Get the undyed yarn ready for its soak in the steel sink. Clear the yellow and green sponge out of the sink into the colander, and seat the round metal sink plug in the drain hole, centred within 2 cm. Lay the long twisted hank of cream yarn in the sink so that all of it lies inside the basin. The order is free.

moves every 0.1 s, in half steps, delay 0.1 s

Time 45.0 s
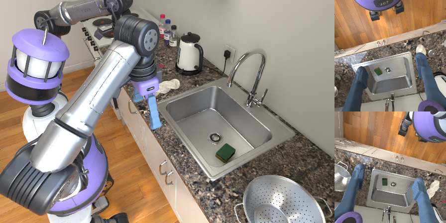C545 R483604354500600500453500588100e441587297 L462610426500600500453500588100e391582452

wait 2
R502500494502504499500
R506500487505508497500
R511498478509512499500
R517498472513518498500
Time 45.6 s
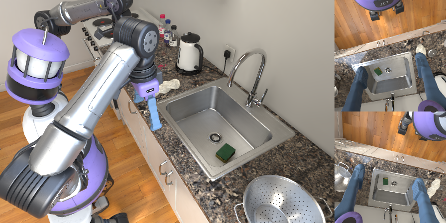C545 R484604352501600503457498590100e440588294 L462610426500600500453500588100e391582452

R521500465518524497500
R522502456520528496500e484524457
R525504451524532497500e481528452
R529506446528536498500e487538446
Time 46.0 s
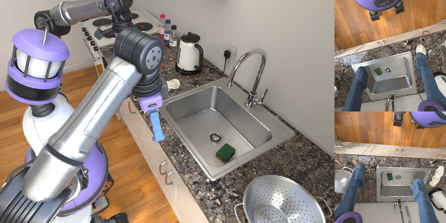C545 R488604345505599515472487595100e438592288 L462610426500600500453500588100e391582452

R535512442532538499500e491548441
R539518441535540502500e491556441
R541524441536542505500e495562442
R545530447539542508500e501572442
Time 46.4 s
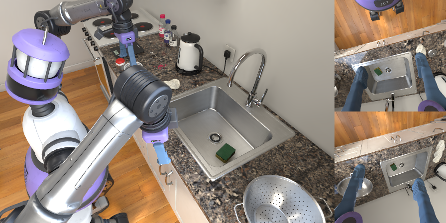C545 R497607330513591539504460592100e436606272 L462610426500600500453500588100e391582452

R549538454543540511500e506580445
R553546464543538515500
R555550477546536520500
R558552495547534525500e532592470
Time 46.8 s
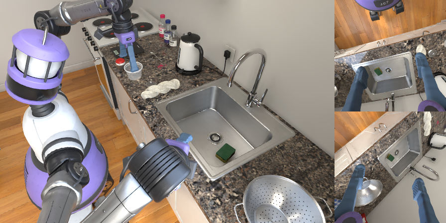C545 R508616321520576562535435568100e439625261 L462610426500600500453500588100e391582452

R560552516544530526500e543592482
R562546538544524528500e552590493
R560534556544518528500e563582507
R561514569541516523500e564574515
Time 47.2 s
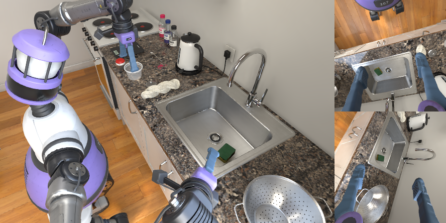C545 R520626325521557579558427536100e447641258 L462610426500600500453500588100e391582452

R560490577541514517500e567562527
R556470582540512514500e567548535
R548472588532510520500e567532541 Le499496502
R537492597521508534500e563514546 Le499502502
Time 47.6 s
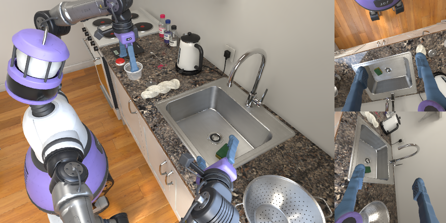C545 R534624344523531592573432504100e466657267 L462610426500600500453500588100e391581452

R523520610508506550500e565504553 Le502504499
R508546609493504558500e559494554 Le502502499
R499558600484506558500e549484551 Le501500498
R492556596477508556500e544476553
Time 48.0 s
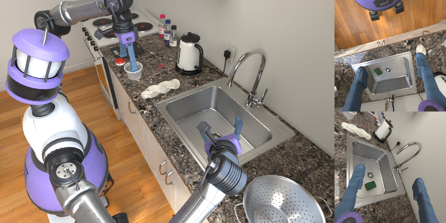C545 R538630367514537592594465500100e480656279 L462610426500600500453500588100e391582452

R485550590472512550500e542466555
R484546581470518543500e533460550
R485542569470522537500e528452551
R487534557467524532500e521448548
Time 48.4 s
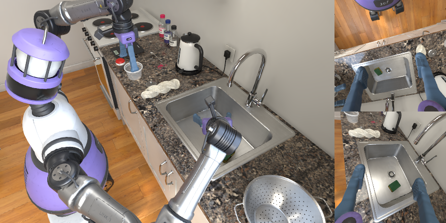C545 R535642387506559580600501493100e488647291 L462610426500600500453500588100e391582452

R490530547467528525500e517448547
R493526538469530520500e512450543
R496522526471532514500e505448539
R501516517472534510500e500448535
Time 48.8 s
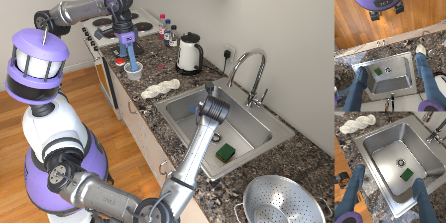C545 R534647396507576565595514473100e490638299 L462610426500600500453500588100e391582452

R503510511475534505500e496450532
R505506504479532502500e494454527
R507504498481530500500
R507500496484528499500e491462522
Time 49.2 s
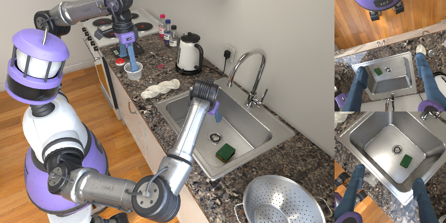C545 R534650398519588543582510444100e490626307 L462610426500600500453500588100e391582452

R508500494487526496500
R508496494489522495500e490470514
R506496494490516497500e490474514
R506496495494512498500e493482508
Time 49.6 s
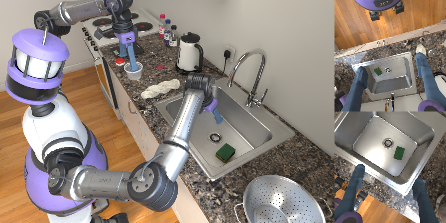C545 R536650397528591530571502429100e487619311 L462610426500600500453500588100e391582452

R503498497496508499500
R501498496498504499500
R501500498
hold
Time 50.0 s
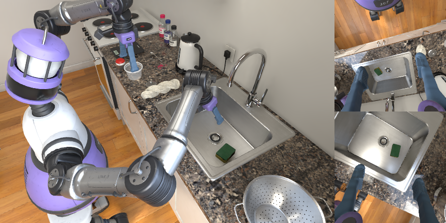C545 R537649396530592526567500426100e487617311 L462610426500600500453500588100e391582452

hold
hold
R511524505 L502516521501486498500e496502526
R525550514 L506534544501470496494e494504555
R537572522501500498500 L510550564501456496500e491506570
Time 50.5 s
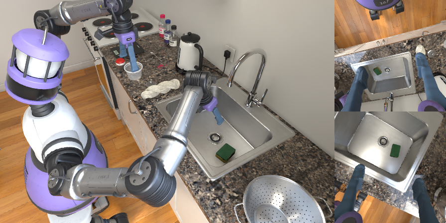C545 R538652397530592526567500426100e488618312 L462611427501600500449500586100e391582455

R541586523501500498496 L511556574502444494491e491510579
R544590522 L511556574500440492500e490516581
R544590522501500498494 L509554572501440490496e490520572
R544592522 L510554570500438492500e491520564
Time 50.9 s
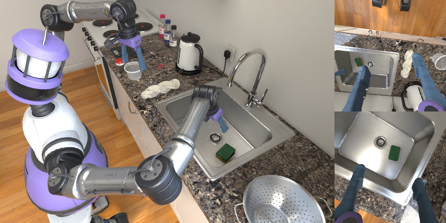C545 R548672402530592526567499426095e493627318 L464625445505600502416503555086e388585475

R542592521 L509552566499438491496e489518555
R544592522 L510550564499438489500e488520553
R544592522502500499496 L508550561497438489496e489522549
R543592524 L508550561495438490500e489524549
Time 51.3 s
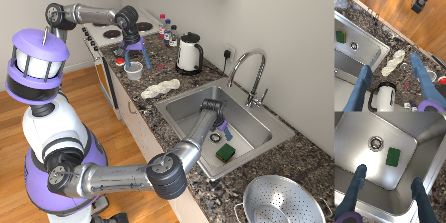C545 R557693407530592526567499426091e498637326 L466637460511599506401511510078e386590487

R543592524 L507548561495438490495e488522545
R544592522 L507548559495438488500e487518536
R542592521501500498497 L507548559495440488496e489522536
R538592520 L507548559493440488500e489524536
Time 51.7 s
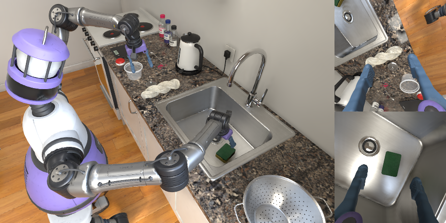C545 R567714412530591527567500426088e500649338 L468648473516598508409518462069e383595497

R532590518 L507548561491440487496e490528539
R522574511 L507546561491440487500e491530537
R511552505 L508546561490440486496e492534539
R503526503 L509546559490440486500e493540544
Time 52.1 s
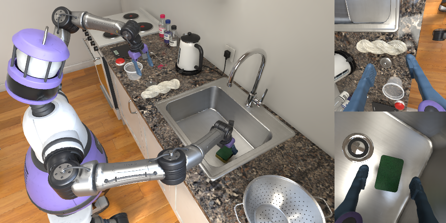C545 R573730415531591527567499426087e500660346 L470657485521597510433522429064e382600503

R502506501501500498500 L508550561490440486495e492540539
R500500500 L508552563488440486500e491542537
L509552566488440484496e490548539
L511558566486440483500e492554539
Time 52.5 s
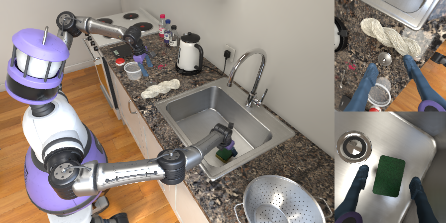C545 R573734415531591527567499426087e500662347 L472670501526596513481518403052e380612514

L512562564486442483496e493548531
L510570562486444485500e495550530
L509574553486448485500e496552528
L504566535489460488500
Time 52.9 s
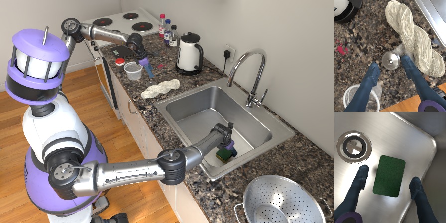C545 R573734415532591527567499426087e500662347 L474685515531594515526507404047e379624521

L502548515492472491500
L501524504
hold
L500500500500500500500
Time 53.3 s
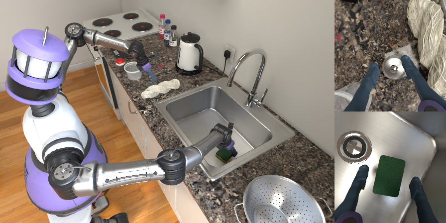C545 R573734415531591527567499426087e500662347 L475693518534593516543500410047e379626522

hold
R500504500 L499502498
R504522501502500499500 L494516494
R505540504 L490530491e495518509
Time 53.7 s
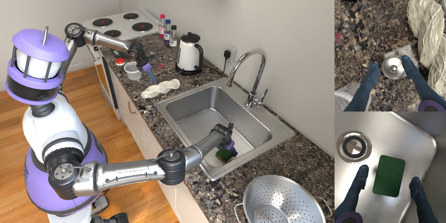C545 R573736415532591528567499426087e499663347 L474695517534593516543500410047e378627522

R503544503 L492534491e496530513
R501538502 L497530495
R501524498 L499518498
R500508500501500498500
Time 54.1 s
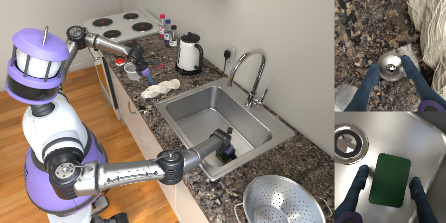C545 R574744416532590528567500426087e498669351 L473701516534593516543500410047e378631524

hold
R500498500500500500460 L500500500500500500460
R500500500500500500460 L500500500500500500460
R500500500500500500460 L500500500500500500460
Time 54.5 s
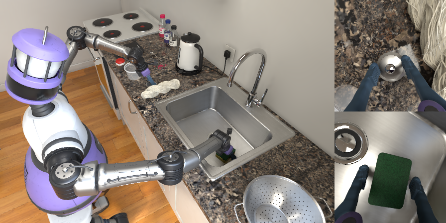C545 R574744416532590529567499426083e498669350 L473701516534593516543500410031e378631524

R500500500500500500460 L500500500500500500469
R500500500500500500477
hold
R500496500 L500496500
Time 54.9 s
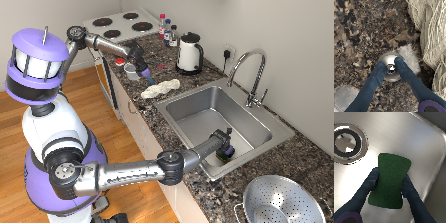C545 R574744416532590529567499426041e498668350 L473701516534593516543500410019e378631524

R500470500 L500482500
R500440500 L500462500
R500414500 L500446500
R500406500 L498442499
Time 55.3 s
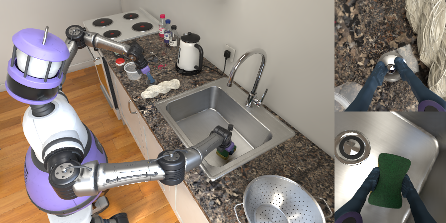C545 R574732416533590529567499426041e500661347 L473694516534593516543500410019e377629524

R500416500 L500448500
R500436500 L500460500
R500466500 L500478500
R500488500
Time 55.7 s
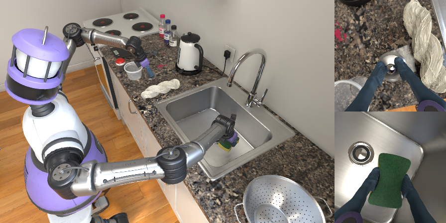C545 R574717416533590528567499426041e500653344 L473685516534593516543500410019e376626523

R500500500
hold
R499498496 L501496496
R501478482500504500500 L500482479500504500500
R503456461500506500500 L501466456500506500500
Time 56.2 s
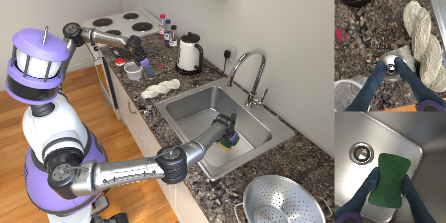C545 R574717415532590528567499426041e500652342 L473684515534593516542500409019e376626523

R504434445499510502500 L503464428500510500500e514470481
R506422433499512502500 L510472405500512500500
R505418428499512502500e492446445 L513486395500514500500
R506420426499514502500e490452449 L514496393500516500500
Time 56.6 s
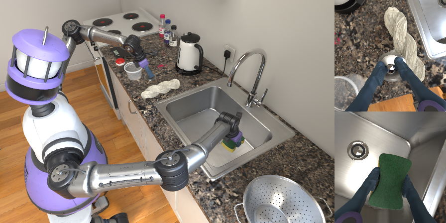C545 R575704404534590526562499421041e500645333 L474678501535593514536500407019e379621519

R506420426498516501500 L513504395500516500500
R506422425497516503500 L511512395498516499500
R507424423499516504500 L511524397498516499500
R507426421499518502500 L510532399498516499500
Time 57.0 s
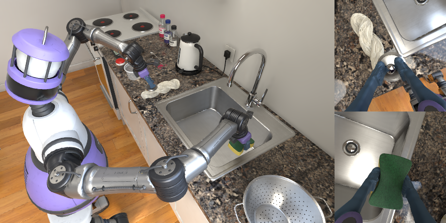C545 R576684385536591520551499414041e496634319 L477679474536593509523500403019e392617512

R507430416499518502500 L508544404500516500500e553498464
R508436412498518501500 L505556414500514500500e553502464
R512444407498518501500 L502558438498510499500e543512476
R513452404499518504500 L500554465498508499500
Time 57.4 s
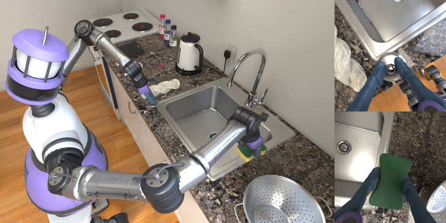C545 R578670368537591516540500408041e493630313 L479688456537593506513501401019e401617505

R514466400499516504500 L500544485
R517482396498516501500 L501530496
R520502393498518501500 L500524500
R519520397499518502500 L499522502
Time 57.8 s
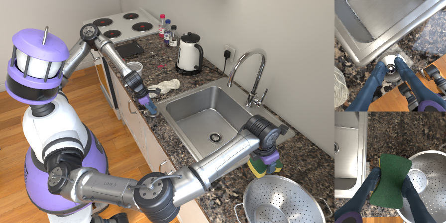C545 R581662343537592509526499403041e490630304 L479699451537593504510500400019e407621504

R519540403499516502500 L499514502
R521556410499514502500e495524475
R521574425499514502500e496528480
R517584438500514500500e501530482
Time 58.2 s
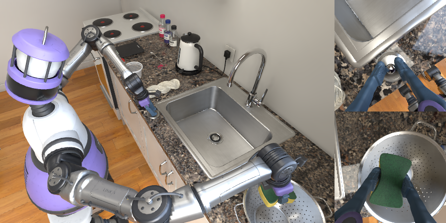C545 R586672322536593505514500401041e489635298 L479701451537593504510500401019e407622504

R511584457498512499500
R506578479498508499500
R502564492500504500500
R501546498500500500536
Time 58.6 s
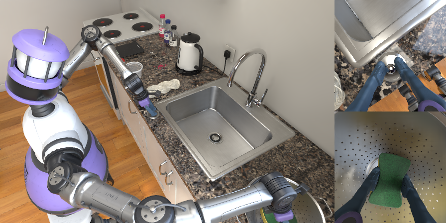C545 R588691314536593502506499400041e489642295 L479701451537593504510500400019e407622504

R500524500500500500500
hold
R500500500
hold
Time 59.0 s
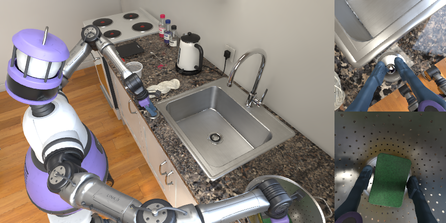C545 R588695314536593502506499400077e490643295 L479701451537593504510500400019e407622504

hold
R500472500 L500502500500500500525
R499442502 L500498500
R492420512501494498500 L500474500
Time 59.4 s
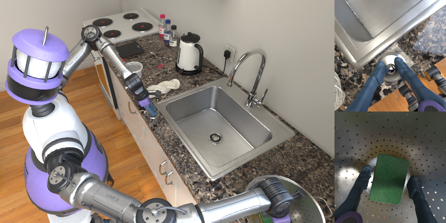C545 R588689314536593502506500400077e489641296 L479701451537593504510500400033e407622504

R483412522501490498497 L503448505500498500521
R466416536501490498500 L509438532501492498500
R455426553499488498497 L518438564503486497515e467478513
R445442565499486498500 L522448584504480495500e466484517
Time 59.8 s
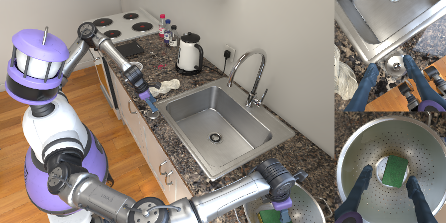C545 R582673320538592505513500401072e487636294 L480690456538592506514500401059e404619505

R440458572501486498500 L524460593504478495516e469494518
R437472575502486499500 L524474599504476495500e473500519
R436482579502486499497 L523484603504476493513e478504518
R433490582501484498500 L519494602506478495500e483508516
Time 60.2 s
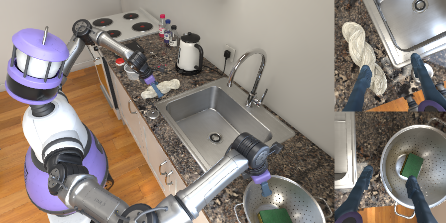C545 R567663339540591510525499403068e482632288 L486682480540590516533502406094e395617510

R433496582501484498500 L517502595506480495506
R433504582502484499500e494492498 L515510576503484497500
R435510583503482497495e498490501 L509514551503490497500
R435514583503482497500 L503510524
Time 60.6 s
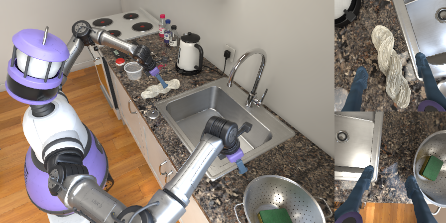C545 R552663357541590515537499407063e481630287 L489684497540589523544503410100e394620513

R435516583502484499500 L500504506
R438520581502482499500
R438522581502482499496
R438524581503482497500e509486524
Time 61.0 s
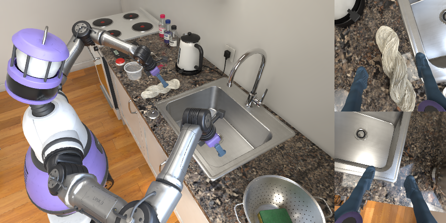C545 R540667373541589521548499412060e482629290 L489684498540588524544504410100e393620513

R437524583503482497500e512482531
R438524581504482499500e514486536
R438524579504482499496
R438524579503484497500
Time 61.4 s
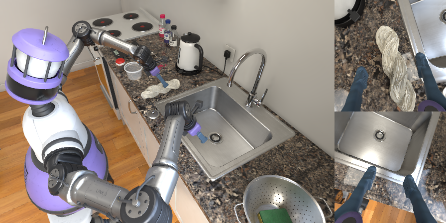C545 R526672391539588528559500419056e485626297 L489684498540588524544504410100e393620513

R438524581503484497500
R438526581502482499500e515484559
R438524581504482499496e513482560
R438522581505484497500
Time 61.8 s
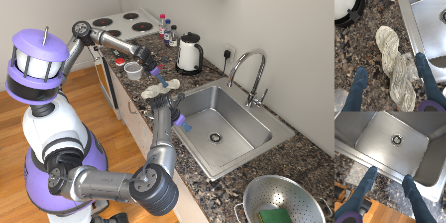C545 R510678412537586535570500429051e490622312 L489684498540588524544504410100e393620513

R436520581503484497500
R436522581502484499500
R438522581504486499497
R438520579505486497500e500492582
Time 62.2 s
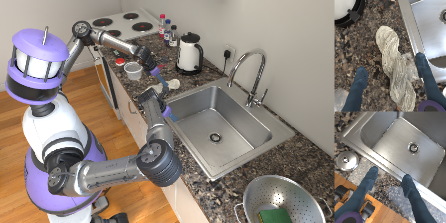C545 R496683430534585541578500437048e492621330 L489684498540588524544504411100e393620513

R436522579503486497500e495492584
R437524577502488499500e493502584
R442526572504488499500e490508581
R456528554504490499500
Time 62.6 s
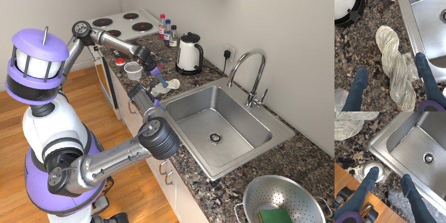C545 R484688445531583545583500444048e491620345 L489684498540588524544504410100e393620513

R472528531502494501497
R487516515
hold
R500500500
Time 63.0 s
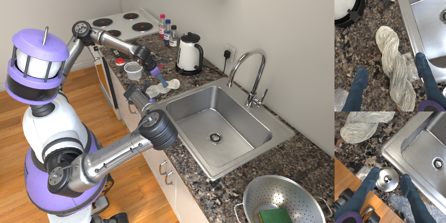C545 R478692452530583547585500447045e490622354 L489684498540588524544504410100e393620513

hold
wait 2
R498516499
R498534499
R498538499
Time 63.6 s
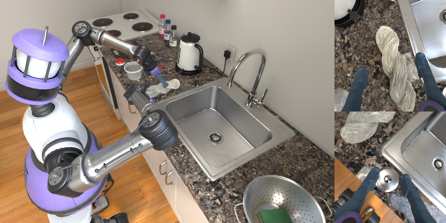C545 R478694452529583548585500447045e490623355 L489684498540588524544504410100e393620513

R498532499
R498516499
R500504500500498500500
hold
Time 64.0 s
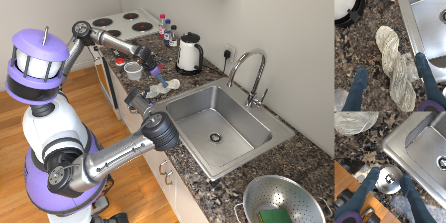C545 R478700452529583548585500447045e491626356 L489684498540588524544504410100e393620513

R500500500500500500460
R500500500500500500460
R500500500500500500460
R500500500500500500460
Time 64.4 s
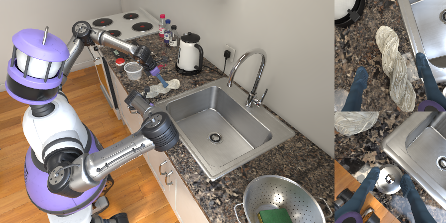C545 R478700452529583548585500448042e491626356 L489684498540588524544504410100e393620513

R500500500500500500479
hold
R500498500
R500482500
R500462500
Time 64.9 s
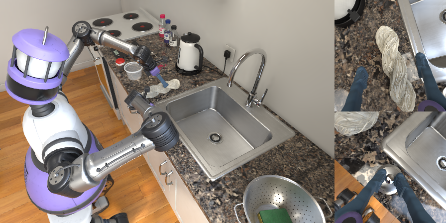C545 R478700452529583548585500448019e491626356 L489684498540588524544504410100e393620513

R500446500e489468488
R500440500
R500448500
R500462500
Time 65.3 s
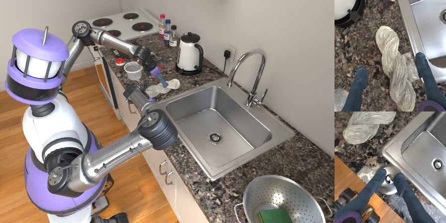C545 R478689452529583548585500448019e490621354 L489684498540588524544504410100e393620513

R502478501
hold
hold
R500500500
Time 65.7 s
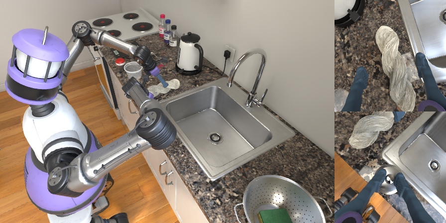C545 R478684452529583548585500448019e489619352 L489684498540588524544504410100e393620513

R504502499 L501502498
R525506499500502500500 L495518494495496496500
R552512499500504500500 L490538491492492493500
R577518501500506500500 L490552493490492493500
R594520500501508498500e513520485 L492558491492496493500
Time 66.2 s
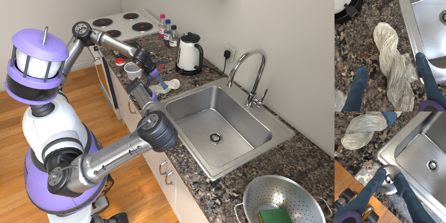C545 R486686452530583547584500446019e491622350 L488690496542588522548498412100e392623515

R599524497500510500500 L495554494495498496500
R599528497500510500500 L499540498498498499460
R598536494501510498500 L500522500500500500460
R594542493501510498500 L500504500500500500460
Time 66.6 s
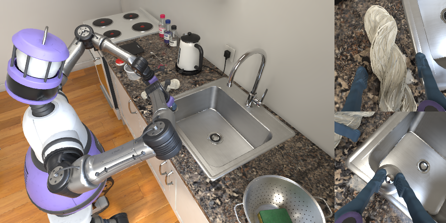C545 R508692451533583545580500440019e495629348 L487700496544588519549494413100e393627517

R590546494502510499500 L500478500500500500460
R588552493502512499500 L500454500500500500460e489476495
R586556491500512500500 L500436500500500500460
R585558490500510500500 L500428500
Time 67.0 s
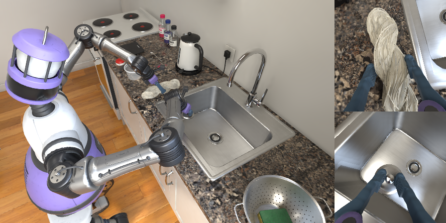C545 R529703449537583542575500433019e497639350 L487694496544588519549494413052e391623516

R582560492501510498500 L500438500
R581562489501510498500e502542521 L500454500
R581564489501510498500 L500476500
R578564490501510498500 L500492500
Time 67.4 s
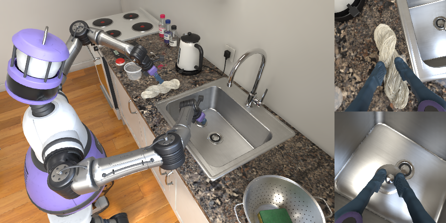C545 R545715447540583539570500429019e498647353 L487682496544588519549494413020e390620515

R576568492500510500500
R569568494500508500500
R547562496501506498500
R525552499501504498500
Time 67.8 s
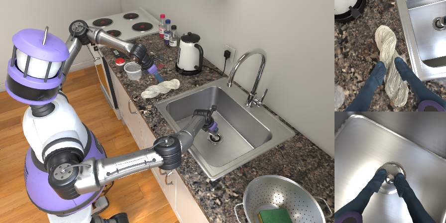C545 R563732444542583536564500424019e495664363 L487681496544588519549494413020e389620515

R510538503
R501530502501502498500
R498524501
R498522499
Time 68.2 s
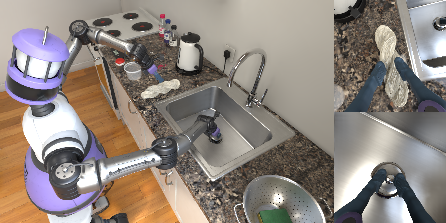C545 R565740444544583535563500422019e493669366 L487681496544588519549494413020e389620515

R500512500
hold
hold
R500502500500500500525 L500500500500500500540
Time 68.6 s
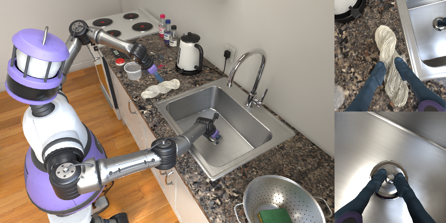C545 R565743444544583535563500422019e493671366 L487681496544588519549494413020e389620515

L500500500500500500540
L500500500500500500540
L500500500500500500540
L500500500500500500540
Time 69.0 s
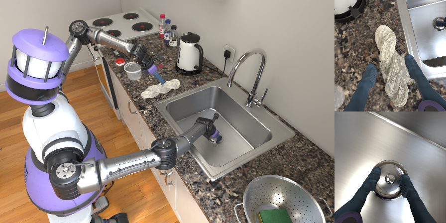C545 R565743444544583535563500422044e493671366 L487681496544588519549494413076e389620515

hold
hold
hold
R500486500 L500514500504500501500
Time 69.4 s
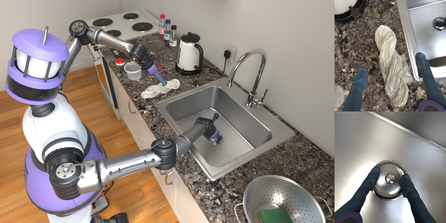C545 R565743444544583535563500422044e493671366 L487681496544588519549494413100e389620515

R500462500 L498536499512500502500
R499438491499502502506 L498554499516500503500
R491422476499504502500 L498566499514500502500e526508489
R484418457499506502513 L499566498510500503500e526510491
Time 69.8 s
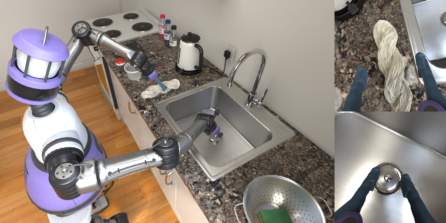C545 R564731442544583535562500421044e497661360 L487692495542586528549504413100e394621513

R480424442497506503500 L501552498e520514498
R477430432496506505510 L500534500502500501460
R475432432498508506500 L498516501500500500460
R475432430496510505509 L498502499500500500460
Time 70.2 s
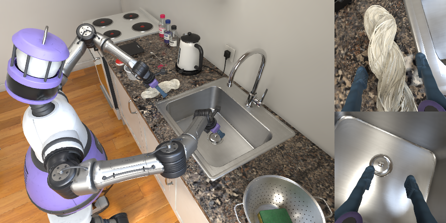C545 R559714428544584531557500418066e500647342 L487700495542586530549506413100e397624513

R475432430496510505500
R475432430496508505509 L500500500500500500460
R475430430496508505500e484450435 L500500500500500500460
R475430432498510506508e482456436
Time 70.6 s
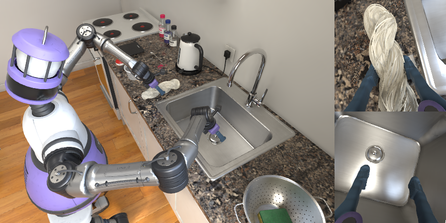C545 R554699412544586526552500414084e497636326 L487700495542586530549506413029e397624513

R475430432498510506500e480466435
R477434430496508505506
R477436432497506503500
R478444441497506503503 L500488500500500500496
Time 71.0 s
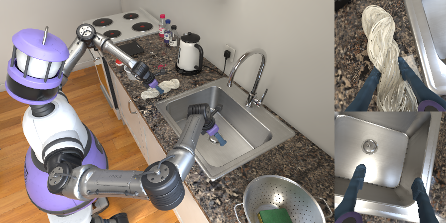C545 R548684397543587522546500411097e493629312 L487700495542586530549506413024e397624513

R484456455 L501466498
R492472472499502502500 L500446500
R495490488499502502500 L500430500
L500430500
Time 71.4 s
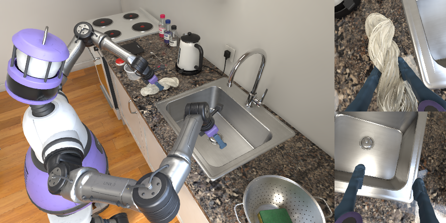C545 R546677391543588521544500410100e490628306 L486689495542586530549506413023e394620513

L502442501e488476492
L502464501e492482493
L500486500
hold
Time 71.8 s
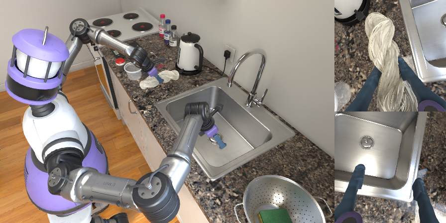C545 R546678391542588521544500410100e490628306 L487681495542586530549506413023e392617512

hold
hold
L522502484500502500500
L547506468498504499500
L568510456498506499500
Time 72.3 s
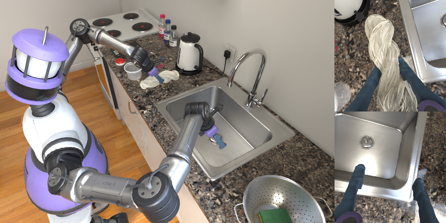C545 R546677391542588521544500410100e490628306 L490681493542586529548506413023e397617509

L579512447499508498500
L584518444499510498500
L583526446498510499500
L582538450496510499500e569536446
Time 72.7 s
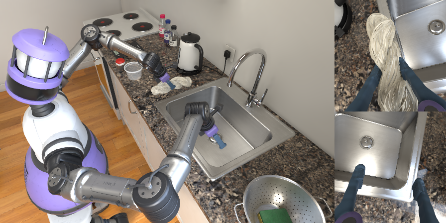C545 R546678391542588521544500410100e490628306 L508685482544586525543504410023e413623499

L580548456497510497500
L574560462497510497500
L566570468499510498500
L558580474499510498500
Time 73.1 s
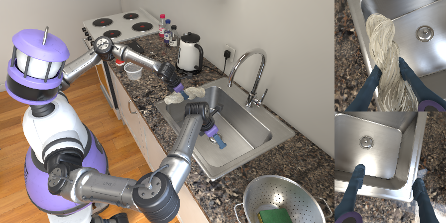C545 R546678391542588521544500410100e490628306 L525697472545587519536502407023e427635487

L553586478497510497500
L545592482497510497500
L536594486499508498500
L524592489499508498500
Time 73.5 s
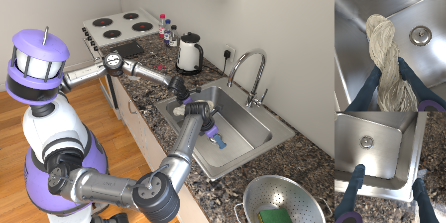C545 R546678391542588521544500410100e490628306 L534714468547587515530500405023e433648480

L515588492499506498500
L507576498501504498500
L502562501
L499550502
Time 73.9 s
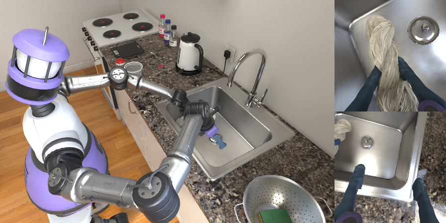C545 R546678391542588521544500410100e490628306 L538735466548587512526499403023e436665472

L499544502500500500540
L500526500500500500540
L500506500500500500540
L500498500500500500538
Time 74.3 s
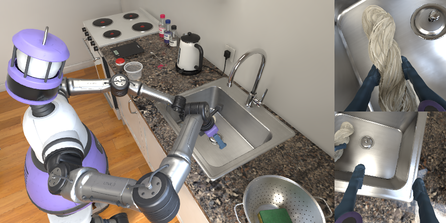C545 R546678391542588521544500410100e490628306 L538742466548587512526499403058e436670470

L500500500
hold
hold
hold
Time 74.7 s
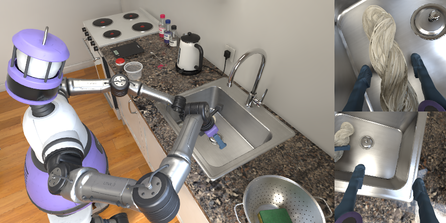C545 R546678391542588521544500410100e490628306 L538742466548587512526499403084e436670470

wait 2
L500474500
L500446500
L496422501
L487410496500500500505
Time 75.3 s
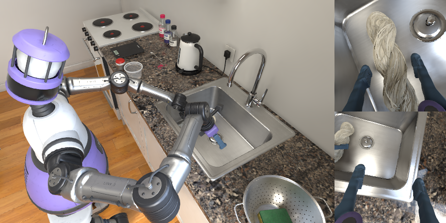C545 R546678391542588521544500410100e490628306 L538734466548587512526499403084e435662474

L475406494
L463408491500500500509e478416544
L457410491e474414538
L454412492499500502503e469424534
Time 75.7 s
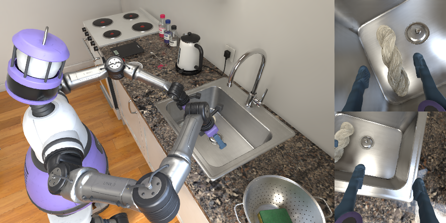C545 R546678391542588521544500410100e490628306 L533716464549586512526499403093e432648482

R500500500 L454414494
L451414496499500502503
L450414499
L451420502
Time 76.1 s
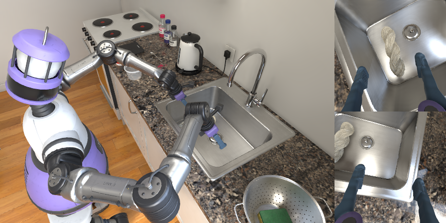C545 R546678391542588521544500410100e490628306 L521694463549586512526499403099e422629491

L462438501
L473458500
L487478502
hold
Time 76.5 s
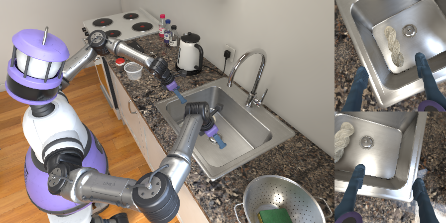C545 R546677391542588521544500410100e490628306 L514682463549586512526499403099e417623494

hold
L500500500
hold
hold
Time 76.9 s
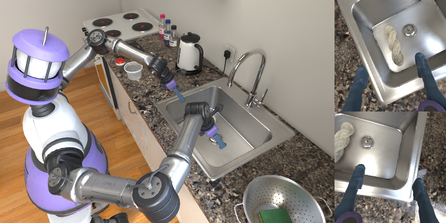C545 R546678391542588521544500410100e490628306 L513681464548587512526499403099e416623494

hold
hold
hold
hold
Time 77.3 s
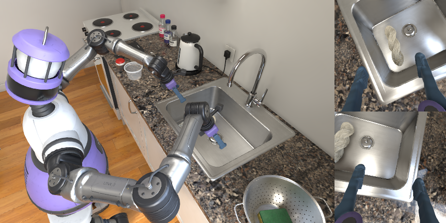C545 R546678391542588521544500410100e490628306 L513681464548587512526499403099e416623494

hold
hold
hold
hold
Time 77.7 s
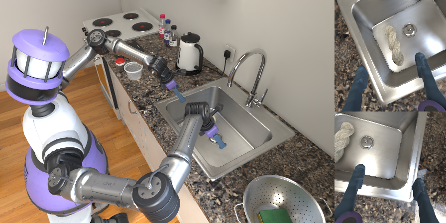C545 R546678391542588521544500410100e490628306 L513681464548587512526499403099e416623494

done
